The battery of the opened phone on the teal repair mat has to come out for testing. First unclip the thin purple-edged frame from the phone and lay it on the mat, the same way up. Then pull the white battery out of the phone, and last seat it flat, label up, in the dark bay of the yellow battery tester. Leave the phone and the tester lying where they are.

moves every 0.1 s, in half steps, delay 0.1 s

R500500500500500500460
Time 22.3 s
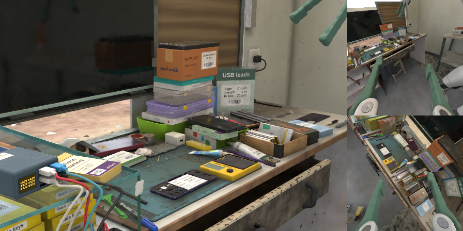C515 R583522546436577506469467589124e696463578 L620556389482523596595530511124e690544265

R494506494502500499460
R483514485501498497460
R466526475501494494460
R450538466504492492460
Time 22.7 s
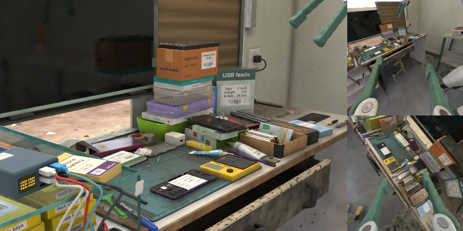C515 R581524544437577506467467588092e692464578 L620556389482523596595530511124e690544265

R448540463504492492460
R465528473504496495460
R483514485502498496460
R492508491502498499470
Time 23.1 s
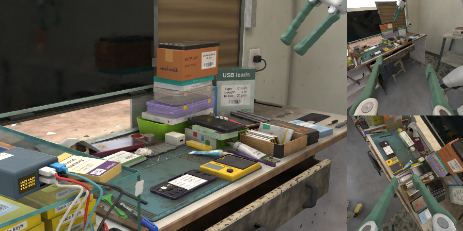C515 R572531537441580505461466586035e672474581 L619556389482523596595530511124e690544265

R490506492
R488508493502500499500
R487510492501498497500
R489510491
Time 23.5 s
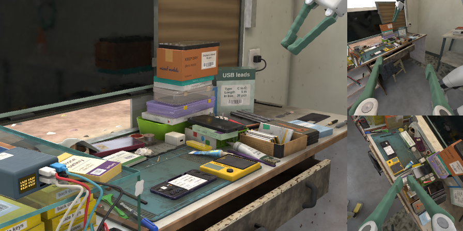C515 R570533535441581505460466585012e666479581 L620556389482523596595530511124e690544265

R492508491
R491508494502500499500
R488508493501498497500e476510497 Le502500499
R487508492501498497500e477504499
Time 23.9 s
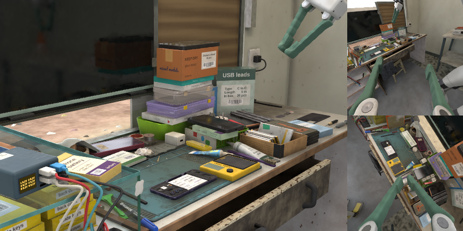C515 R568535534442581504459466585012e661482581 L620556389482523596595530511124e690544265

R488508489e479498497 Le499498498
R489510491502498499500e479498497
R475520481502496496500e458502492
R448538463504492492500e420508482
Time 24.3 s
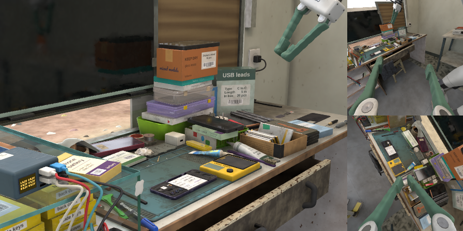C515 R565537532443582504457466584012e657483580 L620556389482523596595530511124e690544265

R431556448505490489500e398508470
R425562442505490489500e394504461
R427562443505488489500e405494460
R431564445503488491500e415490456
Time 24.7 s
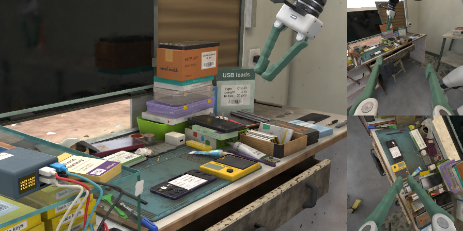C515 R550549521450586503448467579012e638484574 L620556389482523596595530511124e690544265

R432566449503488491500e417500452 Le501502502
R433574451503488491500e423516451
R439580452502488489500
R443582454502488489500
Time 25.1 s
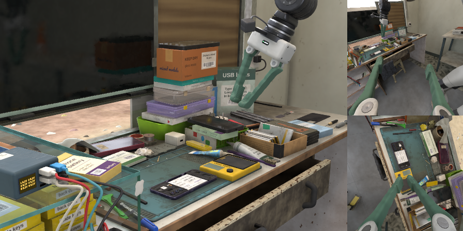C515 R536563510457590501439470573012e619484563 L620556389482523596595530511124e690544265

R450588459503488491500
R455594463502488492500
R461594468502488492500
R467588472500488493500
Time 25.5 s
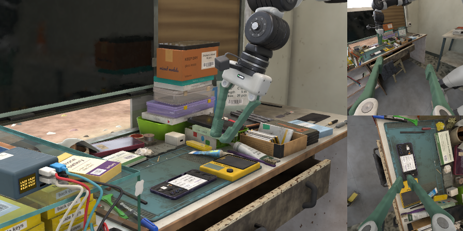C515 R525582501465594500430474567012e606492550 L620556389482523596595530511124e690544265

R475572478500490493500
R485550486499494496500
R492524491
R498510497
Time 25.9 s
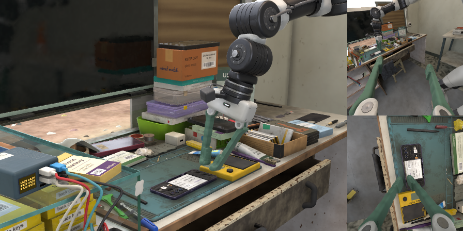C515 R520595497469595499425477562012e599498541 L620556389482523596595530511124e690544265

hold
hold
hold
R484516491
R470532484500502500500
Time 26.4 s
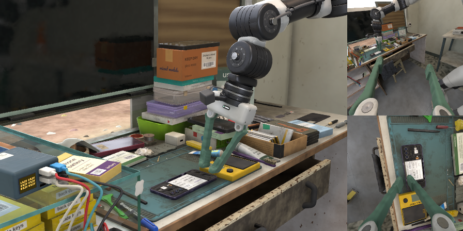C515 R520596497469595498425476562012e599499541 L620556389482523596595530511124e690544265

R470544481
R478548486
R491542494
R497528499
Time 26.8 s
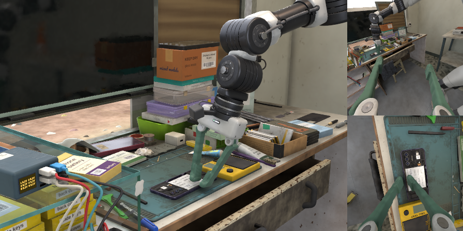C515 R515605494469595499426477563012e595504533 L620556389482523596595530511124e690544265

R498526501500500500488
hold
hold
hold
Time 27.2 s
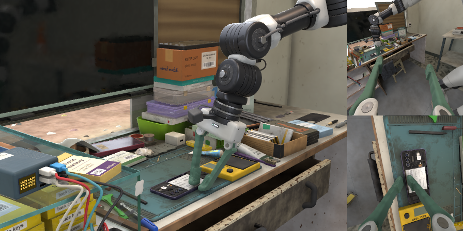C515 R514605493469595499426477563011e595505532 L620556389482523596595530511124e690544265

R503526498
hold
hold
hold
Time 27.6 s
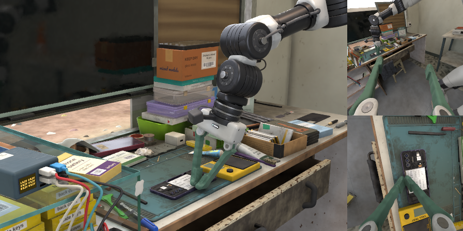C515 R514605493468595500426475563000e595505532 L620556389482523596595530511124e690544265

hold
R503520501497500495500
R503516501493500490500
R501516502490500490500
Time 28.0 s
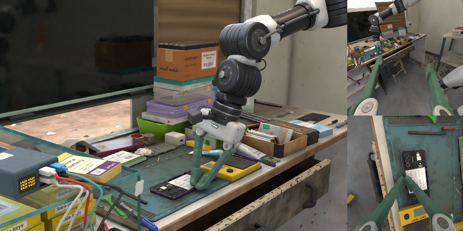C515 R514605493469595499426477563000e595505532 L620556389482523596595530511124e690544265

R501516502492500491500
R502516503493500490500
R501516502492498488500
R501514502490498490500
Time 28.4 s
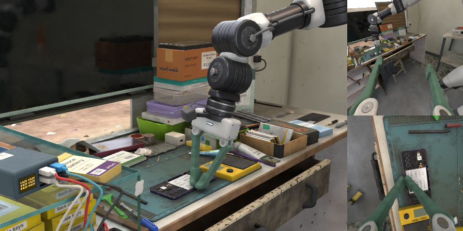C515 R514605493476597493425486564000e593504530 L620556389482523596595530511124e690544265

R502514503492500491500
R502514503492500488500
R501514502492500488500
hold
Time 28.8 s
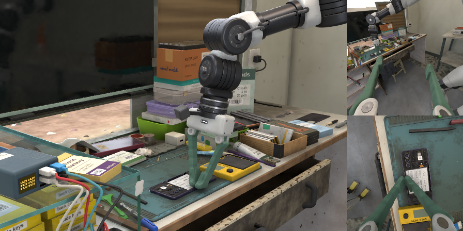C515 R514605493484598486424496564000e591504525 L620556389482523596595530511124e690544265

hold
R502516503
hold
R501514502
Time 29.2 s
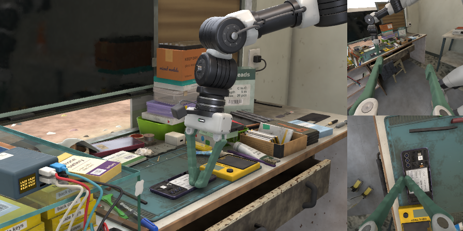C515 R514605493486598485424499565000e590504524 L620556389482523596595530511124e690544265

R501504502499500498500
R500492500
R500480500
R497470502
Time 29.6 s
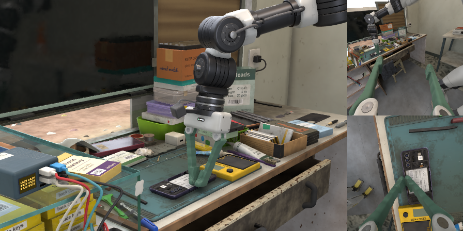C515 R514604493487598484424500565000e590503524 L619556389482523596595530511124e690544265

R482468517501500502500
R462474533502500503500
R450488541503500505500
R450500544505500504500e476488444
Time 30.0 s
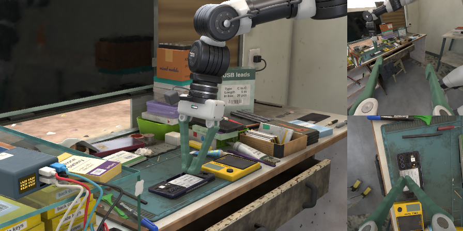C515 R509598498485598485424498565000e589500523 L620556389482523596595530511124e690544265

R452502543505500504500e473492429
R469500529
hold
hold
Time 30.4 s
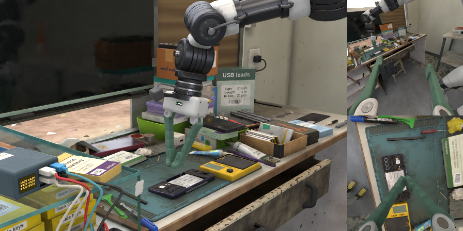C515 R501598505483598487424495564000e584499510 L620556389482523596595530511124e690545265

hold
R512504492500500500514 L500500500
R519502482502500503500
R528500476504500507500e527504579
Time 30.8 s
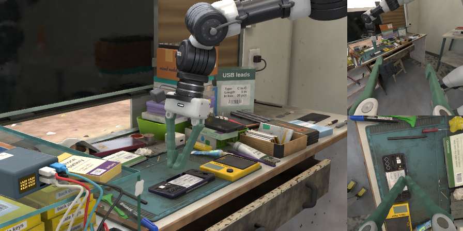C515 R502599504483598488424495565000e585498512 L620556389482523596595530511124e690545265

R534498472504498507500e530514569
R537500470504498507500e530522559
R535500469504500507500e526520545
R533500473503500505500e520514533
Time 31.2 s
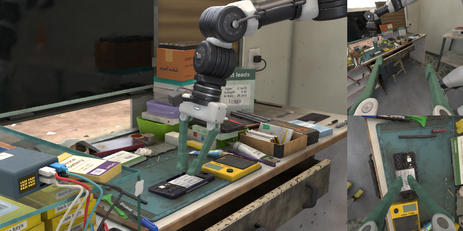C515 R509599498477597492424488564014e591501527 L620556389482523596595530511124e690544265

R524500482502500503500
R514502488501500502500
R506502494
hold
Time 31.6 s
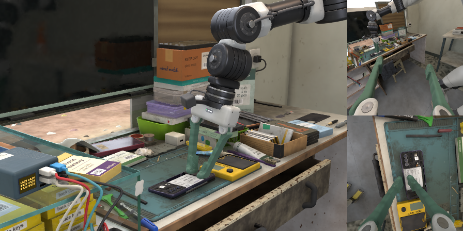C515 R514599494475597494424484564014e594503532 L620556389482523596595530511124e690544265

hold
R498510501497500495500
R498520501494500492500
R498528501494500492500
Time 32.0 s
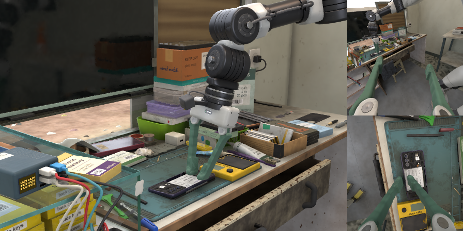C515 R514600494477597492424487564014e594503532 L620556389482523596595530511124e690544265

R500528500494500494500
R500520500
R501510502499500498500
hold
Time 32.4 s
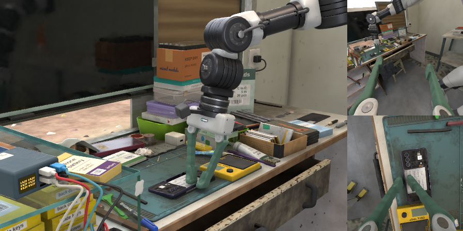C515 R514605494480597489424492564014e593505528 L620556389482523596595530511124e690544265

hold
R500504500
R500504500500500500486
hold
hold
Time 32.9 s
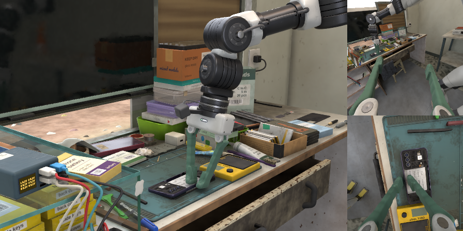C515 R513605494481598489424492564014e592505528 L620556389482523596595530511124e690544265

hold
hold
hold
hold
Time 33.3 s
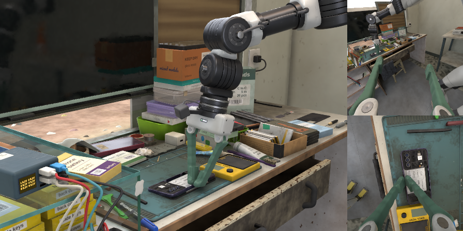C515 R513605494481597489424492564001e592505528 L620556389482523596595530511124e690544265

hold
hold
hold
R500500500
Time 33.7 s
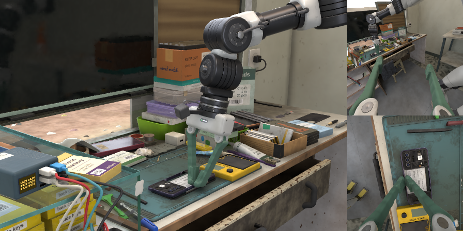C515 R513605494481597489424492564001e592505528 L620556389482523596595530511124e690544265

R500496500
R500486500
R495474503
R481470518
R464474532
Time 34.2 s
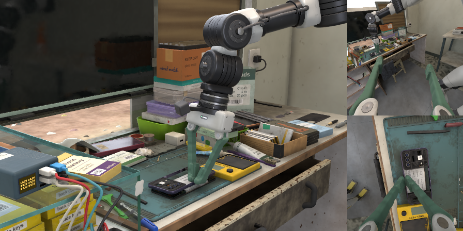C515 R513602494481598489424492564001e592504528 L620556389482523596595530511124e690544265

R457488536
R459498535e475484452
R459502535e472484441
R462502533e472494430
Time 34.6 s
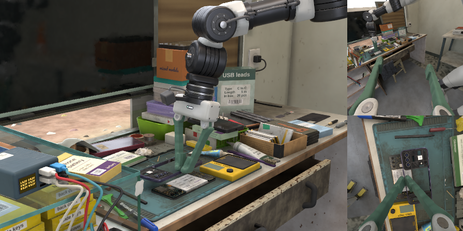C515 R505599502482598488424493564001e588500520 L620556389482523596595530511124e690544265

R471506525e479508430
R479510519501502502500e487518434
R481512518e491526436
R477506516
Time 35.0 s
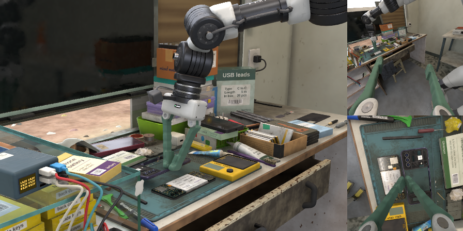C515 R499600507481598488424493564001e584501505 L620556389482523596595530511124e690544265

R480506513
R488516511
R497528507
R499526503
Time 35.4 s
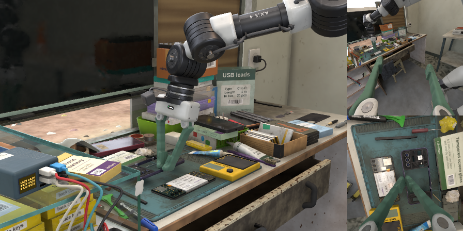C515 R495602510481598489424493565001e583506499 L620556389482523596595530511124e690544265

R498516501501500502510e502504506
R500508500500500500506e500498507
R500502500500500500500
hold
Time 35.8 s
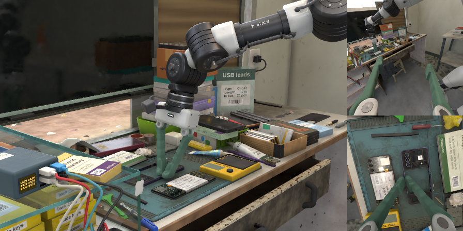C515 R495606510481597489424492565009e584508500 L620556389482523596595530511124e690545265

hold
hold
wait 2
R500482500
R502464492499496498540
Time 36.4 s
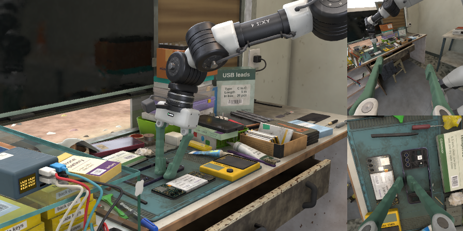C515 R495606510481597489424492565012e584507500 L620556389482523596595530511124e690545265

R510464464498484497540
R521484435496470493540
R523496427496466493540
R520502433497470492538
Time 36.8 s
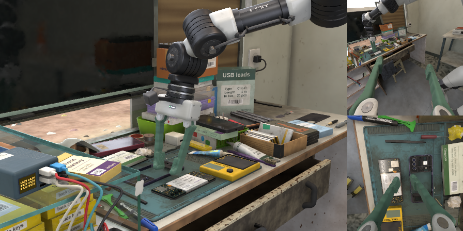C515 R497600503484598485417495555038e583500502 L620556389482523596595530511124e690545265

R515502451497478492500
R512502468497486495500
R505502487
R502500496500498500500
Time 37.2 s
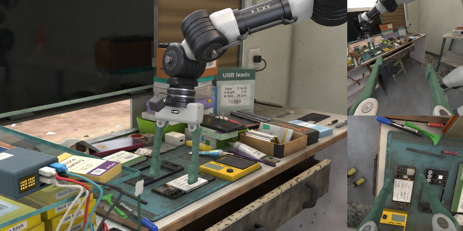C515 R501600492492598481409500540076e582499497 L620556389482523596595530511124e690545265

R500500500
hold
R500504500
R499514498
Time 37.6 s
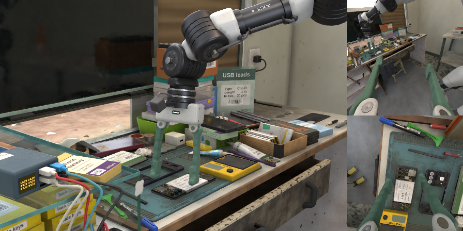C515 R501600491492598481408500540076e582499497 L620556389482523596595530511124e690544265

R499526498
R497524499
R497512499
hold
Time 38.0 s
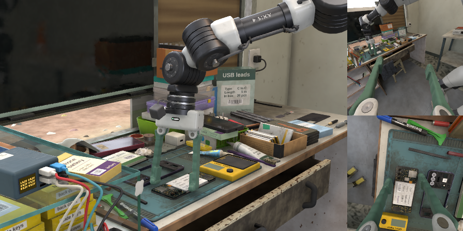C515 R501604491492598481408500540076e582504495 L620556389482523596595530511124e690545265

R500502500
hold
R500500500500500500480
hold
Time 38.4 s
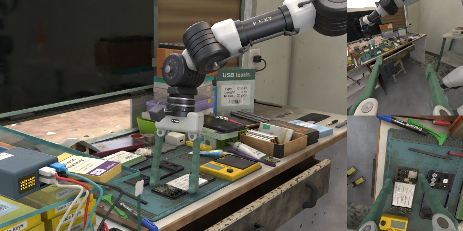C515 R501605491492598481408500540076e583505494 L620556389482523596595530511124e690545265

hold
hold
hold
hold
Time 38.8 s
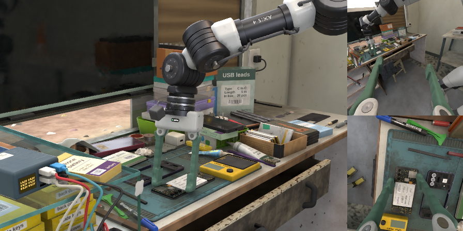C515 R501604491492598481408500540063e582504494 L620556389482523596595530511124e690544265

hold
hold
R500510500500500500494
R500512500
R498512501498500497500
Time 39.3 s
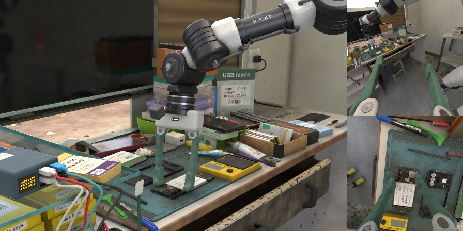C515 R501604491492598481408500540055e582504494 L620556389482523596595530511124e690545265

R501510502497500495500
Re502508499
R503510501499500498500e500494510
Re501502504
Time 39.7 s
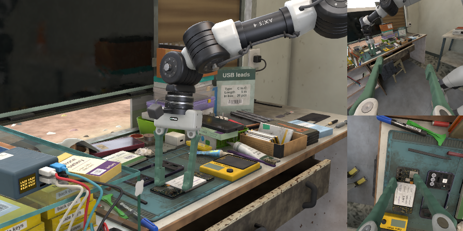C515 R500604491493598480408502540049e583506493 L620556389482523596595530511124e690545265

hold
R503510501499500498500e503518491
Re504518492
hold
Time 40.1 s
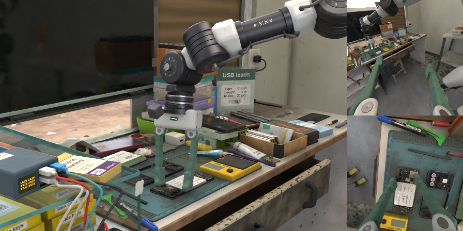C515 R500604491493598480408502540049e583506493 L620556389482523596595530511124e690545265

hold
R503496501
R503486501500500500526
R502484503502502506500e494452538
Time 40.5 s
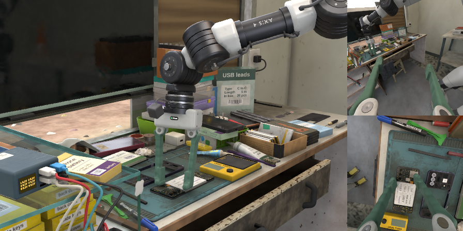C515 R501603491493598480408502540050e583506493 L620556389482523596595530511124e690544265

R504480499504500509500e498442557
R503480498504498507500e499460542
R501490497e502484513
hold
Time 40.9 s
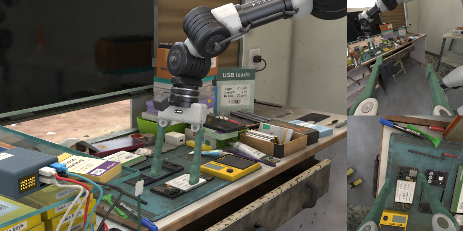C515 R501600491488598482408496540076e582496502 L620556389482523596595530511124e690544265

hold
hold
hold
R497512502
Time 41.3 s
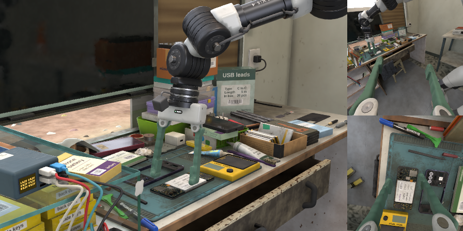C515 R501600491489598482408497540076e582496502 L620556389482523596595530511124e690544265

R493524504
R495528503e503538472
R495522503e503530479
R498514501e504520488
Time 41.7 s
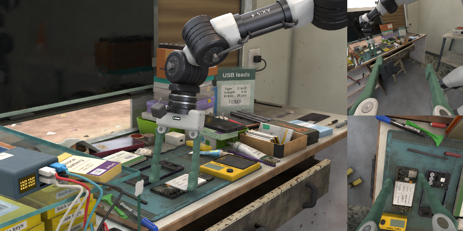C515 R500604492489598482408497540076e582501497 L620556389482523596595530511124e690545265

R498508501
hold
hold
hold
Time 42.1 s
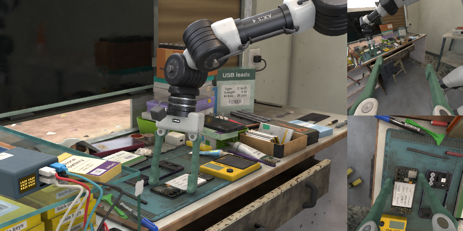C515 R500605492489598482408497540076e583504495 L620556389482523596595530511124e690544265

R500504500501500502480
hold
hold
hold
hold
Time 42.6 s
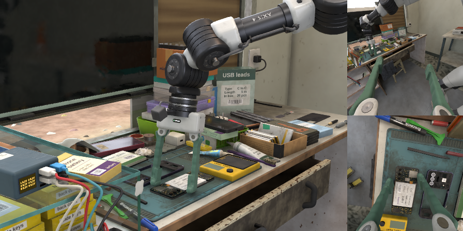C515 R500605492489598482408497540068e582504496 L620556389482523596595530511124e690544265

hold
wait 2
R498502501500500500516
R501494502500502500500
R506492513498514501500
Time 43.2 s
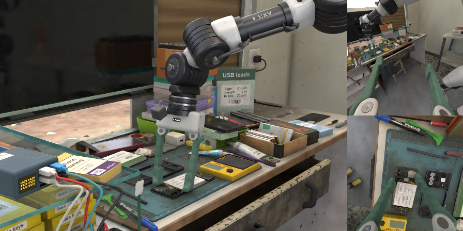C515 R500604492489598482408497540056e582503496 L620556389482523596595530511124e690545265

R514488524498526501500
R519492528498532501500
R518494526498532501500
R517504525499530498500
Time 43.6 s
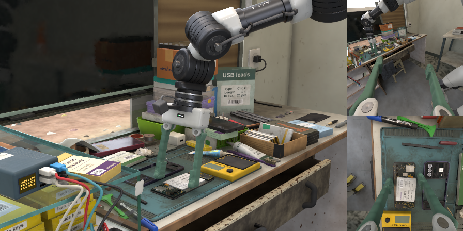C515 R502603496485598484416496554072e584498509 L620556389482523596595530511124e690544265

R513508523499526498500
R509512513500516500500
R503508505
R501506502
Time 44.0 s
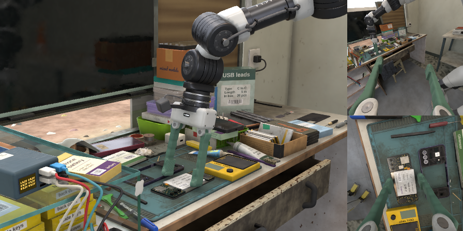C515 R505604500482597486428496569072e587498518 L620556389482523596595530511124e690545265

hold
hold
R500502500500500500477
hold
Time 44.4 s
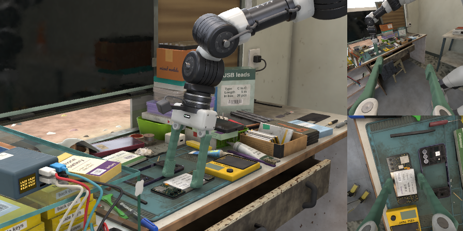C515 R505604501482597486428497569072e587498518 L620556389482523596595530511124e690545265

hold
R498502501500500500500
hold
hold
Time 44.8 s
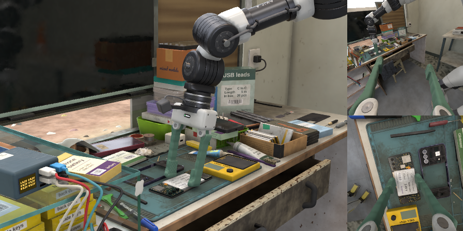C515 R505604500482597486428497569055e587498518 L620556389482523596595530511124e690544265

hold
hold
R502506499
R502506496
R506506494
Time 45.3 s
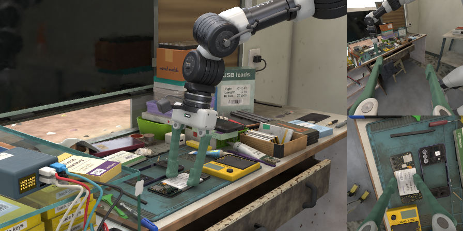C515 R505604500482597486428496569049e587497518 L620556389482523596595530511124e690544265

R509506489
R512506485
R513506484
R509498489
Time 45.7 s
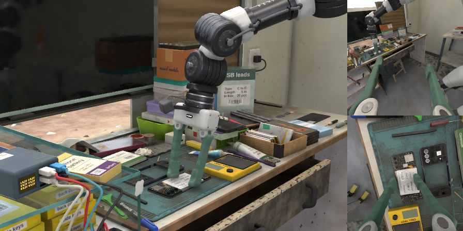C515 R507604499482597487428496569050e587497520 L620556389482523596595530511124e690544265

R503490493498502497529
R489482488498510497500
R478480479498518497500
R472484476498522497500
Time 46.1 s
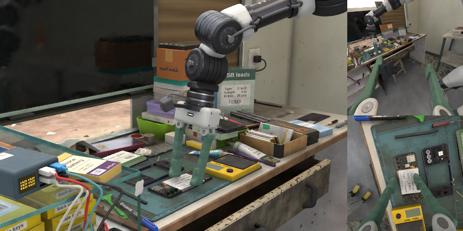C515 R506602497483598487431498572054e586496517 L620556389482523596595530511124e690545265

R470492477498522497500
R478498481499518498500
R487498487500512500500
hold
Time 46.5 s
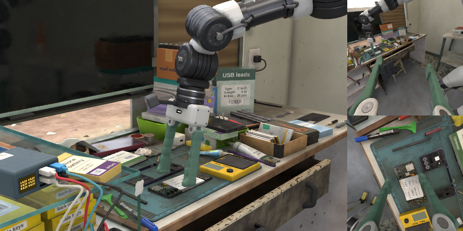C515 R501600492483598487441500581079e584497508 L620556389482523596595530511124e690545265

hold
hold
hold
R493514504498502497505
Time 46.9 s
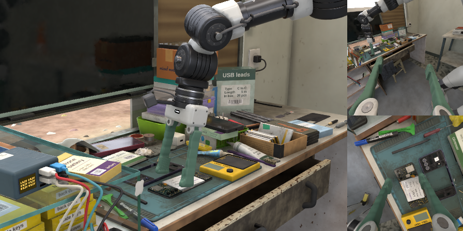C515 R501600492482598488443500582079e583497507 L620556389482523596595530511124e690544265

R487522506497504495500e491536419
R488522501498502497500e497534435
R494514499e501520473
R501512502
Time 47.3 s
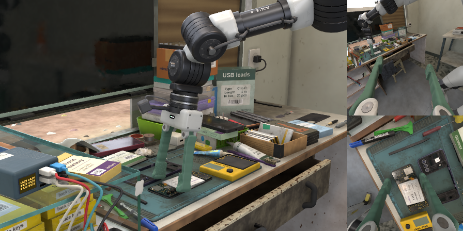C515 R499604492485598486445503583084e582503496 L619556389482523596595530511124e690545265

R503510501
R503510498
R504510495
R505508497500500500472
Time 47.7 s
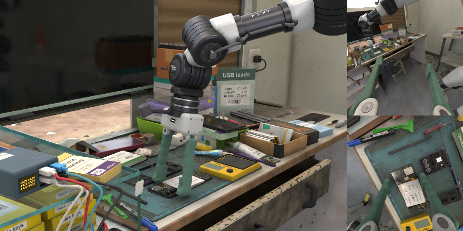C515 R499605492484598487445502583084e582504495 L620556389482523596595530511124e690545265

hold
hold
hold
hold
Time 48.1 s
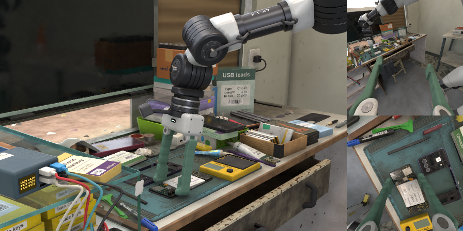C515 R499605493484598487445501583070e583504497 L620556389482523596595530511124e690545265

hold
hold
hold
hold
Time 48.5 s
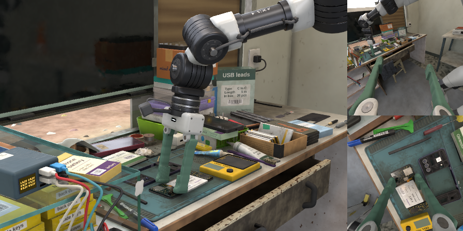C515 R499605492484598487445502583057e583503497 L620556389482523596595530511124e690545265

hold
R505502497498500497512
R506492498499498498500
R516488509500486500500
R525486522501472502500
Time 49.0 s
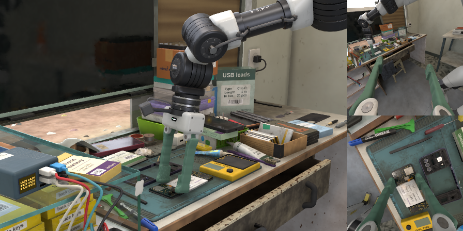C515 R500604492485598487443502582066e583502498 L620556389482523596595530511124e690545265

R531490528501466502500
R528494524501468502500
R520498518500476500500
R512500511500484500500
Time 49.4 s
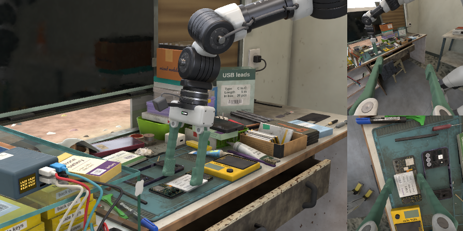C515 R506602498486598485426500567069e585497513 L620556389482523596595530511124e690545265

R508500504500492500500
hold
hold
hold
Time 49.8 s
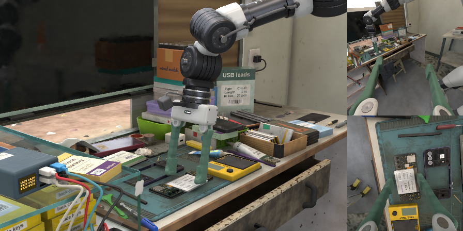C515 R507602499487598484422500563069e586496516 L620556389482523596595530511124e690545265

hold
hold
R500508500
R500514500
R500514500
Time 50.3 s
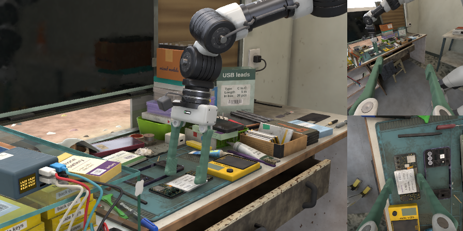C515 R507602499487598484423500563069e586497515 L620556389482523596595530511124e690545265

R500510500
R500506500
hold
R500500500500500500481
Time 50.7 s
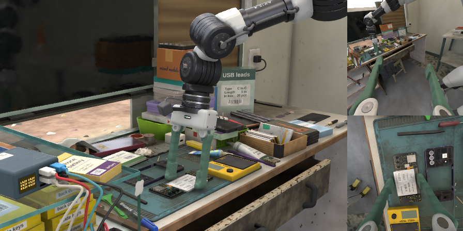C515 R507605499487598484423500563069e585498515 L620556389482523596595530511124e690545265

hold
hold
hold
hold
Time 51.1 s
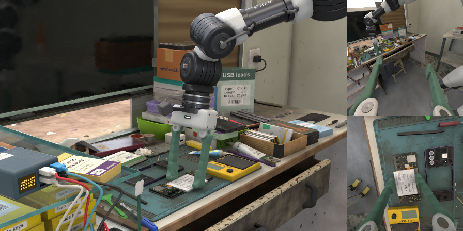C515 R507605499487598484423500563059e585498515 L620556389482523596595530511124e690545265

hold
hold
R500500500500500500490
hold
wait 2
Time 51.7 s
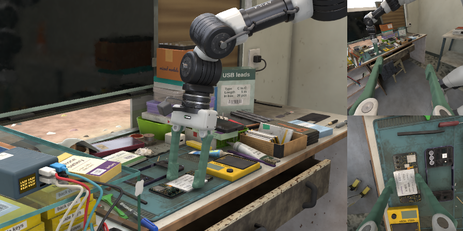C515 R507605499487598484423500563058e585498515 L620556389482523596595530511124e690545265

hold
R500488500
R501472502500502500500
R504454507500510500500
R513448513499520498500
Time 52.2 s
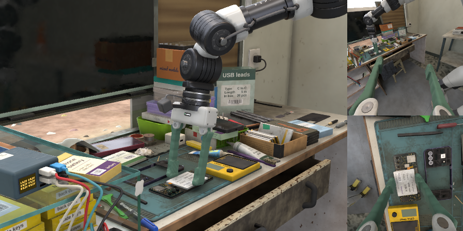C515 R507602499487598484423500564058e586496516 L620556389482523596595530511124e690545265

R525460522499534498500
R532482529500544500500
R532494534500548500500
R534500532500550500500
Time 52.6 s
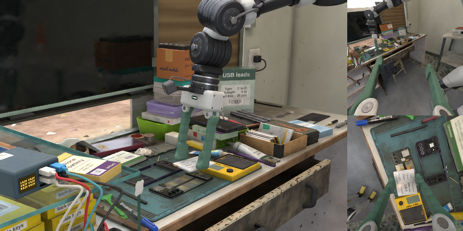C515 R511594503484598488440500580058e591491529 L620556389482523596595530511124e690545265

R534502532500550500500
R534502532499550498500
R535500534499550498500
R535500534500550500500
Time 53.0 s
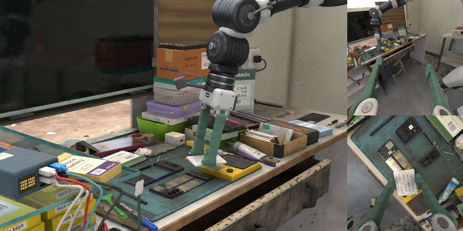C515 R519594510480598494473500596058e597492540 L620556389482523596595530511124e690545265

R534502532500550500500
R534502532501552497500
R534502532501552497500
R534500532500550500500
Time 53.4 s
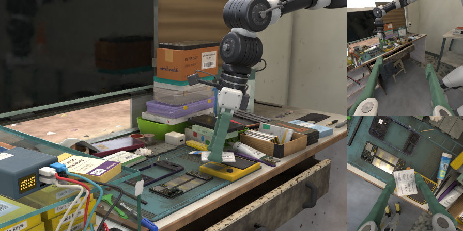C515 R526594518480598502511500599058e602494547 L620556389482523596595530511124e690545265

R537502533500550500500e518500519
R534500532500550500500e512494514
R532500529502546499500e508500509
R528502527502540499500e507504507
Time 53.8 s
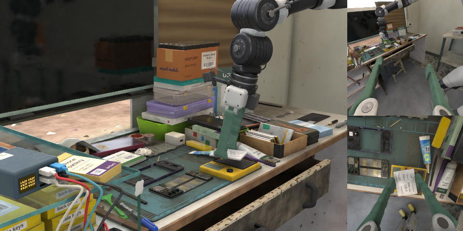C515 R533594525482598509547500588058e606494551 L620556389482523596595530511124e690544265

R520502518500528500500
R512500511499516498500
R506498506499508498500
hold
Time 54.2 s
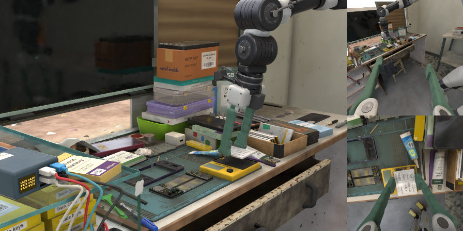C515 R538595529485598513565500576058e608494553 L620556389482523596595530511124e690544265

hold
hold
R500516500
R501528497
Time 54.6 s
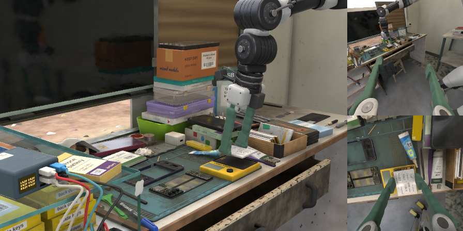C515 R538595529485598513566500575058e608494553 L620556389482523596595530511124e690544265

R502530499501500502500
R500520500
R500510500
R500506500500500500510
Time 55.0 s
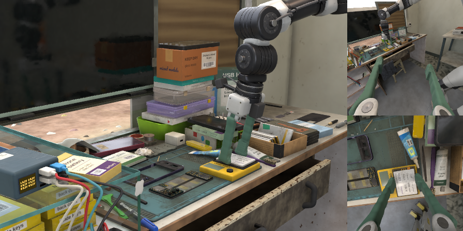C515 R538600529484598514566500575057e608497552 L620556389482523596595530511124e690544265

hold
hold
hold
hold
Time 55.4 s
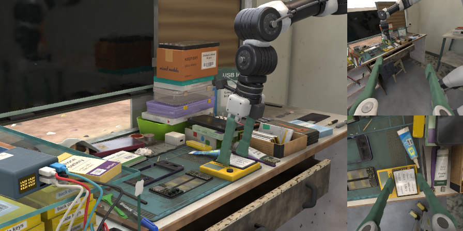C515 R538601529485598514566500575068e608498552 L620556389482523596595530511124e690544265

hold
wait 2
R500478500
R502452499501500502522
R511432495503500512500
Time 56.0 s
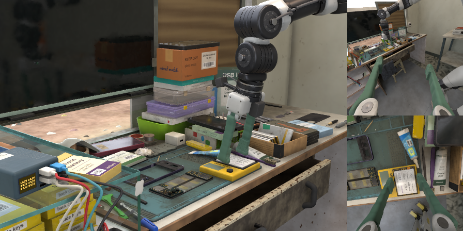C515 R538598529484598514566500575068e608497552 L620556389482523596595530511124e690545265

R523424492508500523500
R530426491511500531500
R532436490511500534500
R530448491510500532500
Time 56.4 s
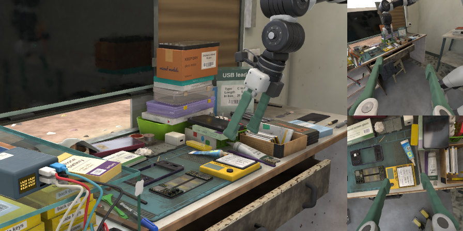C515 R543582527467592520565508575090e616492560 L620556389482523596595530511124e690544265

R526454492507500529500e533484524
R519466492507500522500e517488515
R514480495505500514500
R505492497
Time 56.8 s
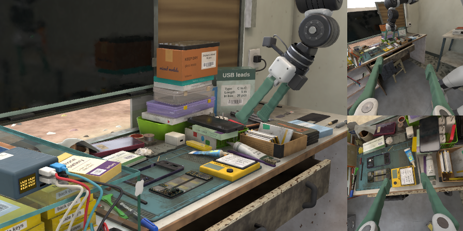C515 R548573526449583524563516576090e623489566 L620556389482523596595530511124e690545265

hold
R500500500
R500500500500500500500
hold
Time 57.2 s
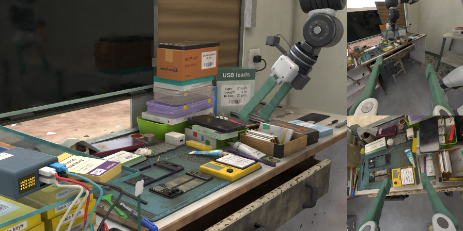C515 R549573526448582525563517576090e624489566 L620556389482523596595530511124e690545265

hold
hold
hold
hold
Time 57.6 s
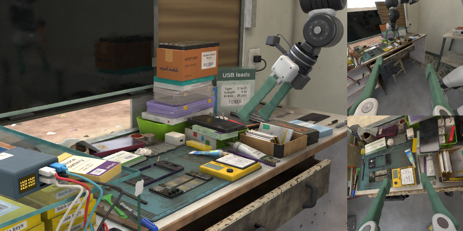C515 R549573526448582525563517576090e624489566 L620556389482523596595530511124e690545265

hold
hold
hold
hold
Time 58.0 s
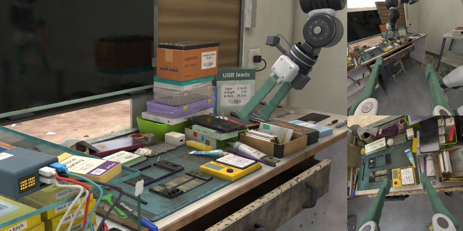C515 R549573526448582525563517576090e624489566 L620556389482523596595530511124e690545265

done
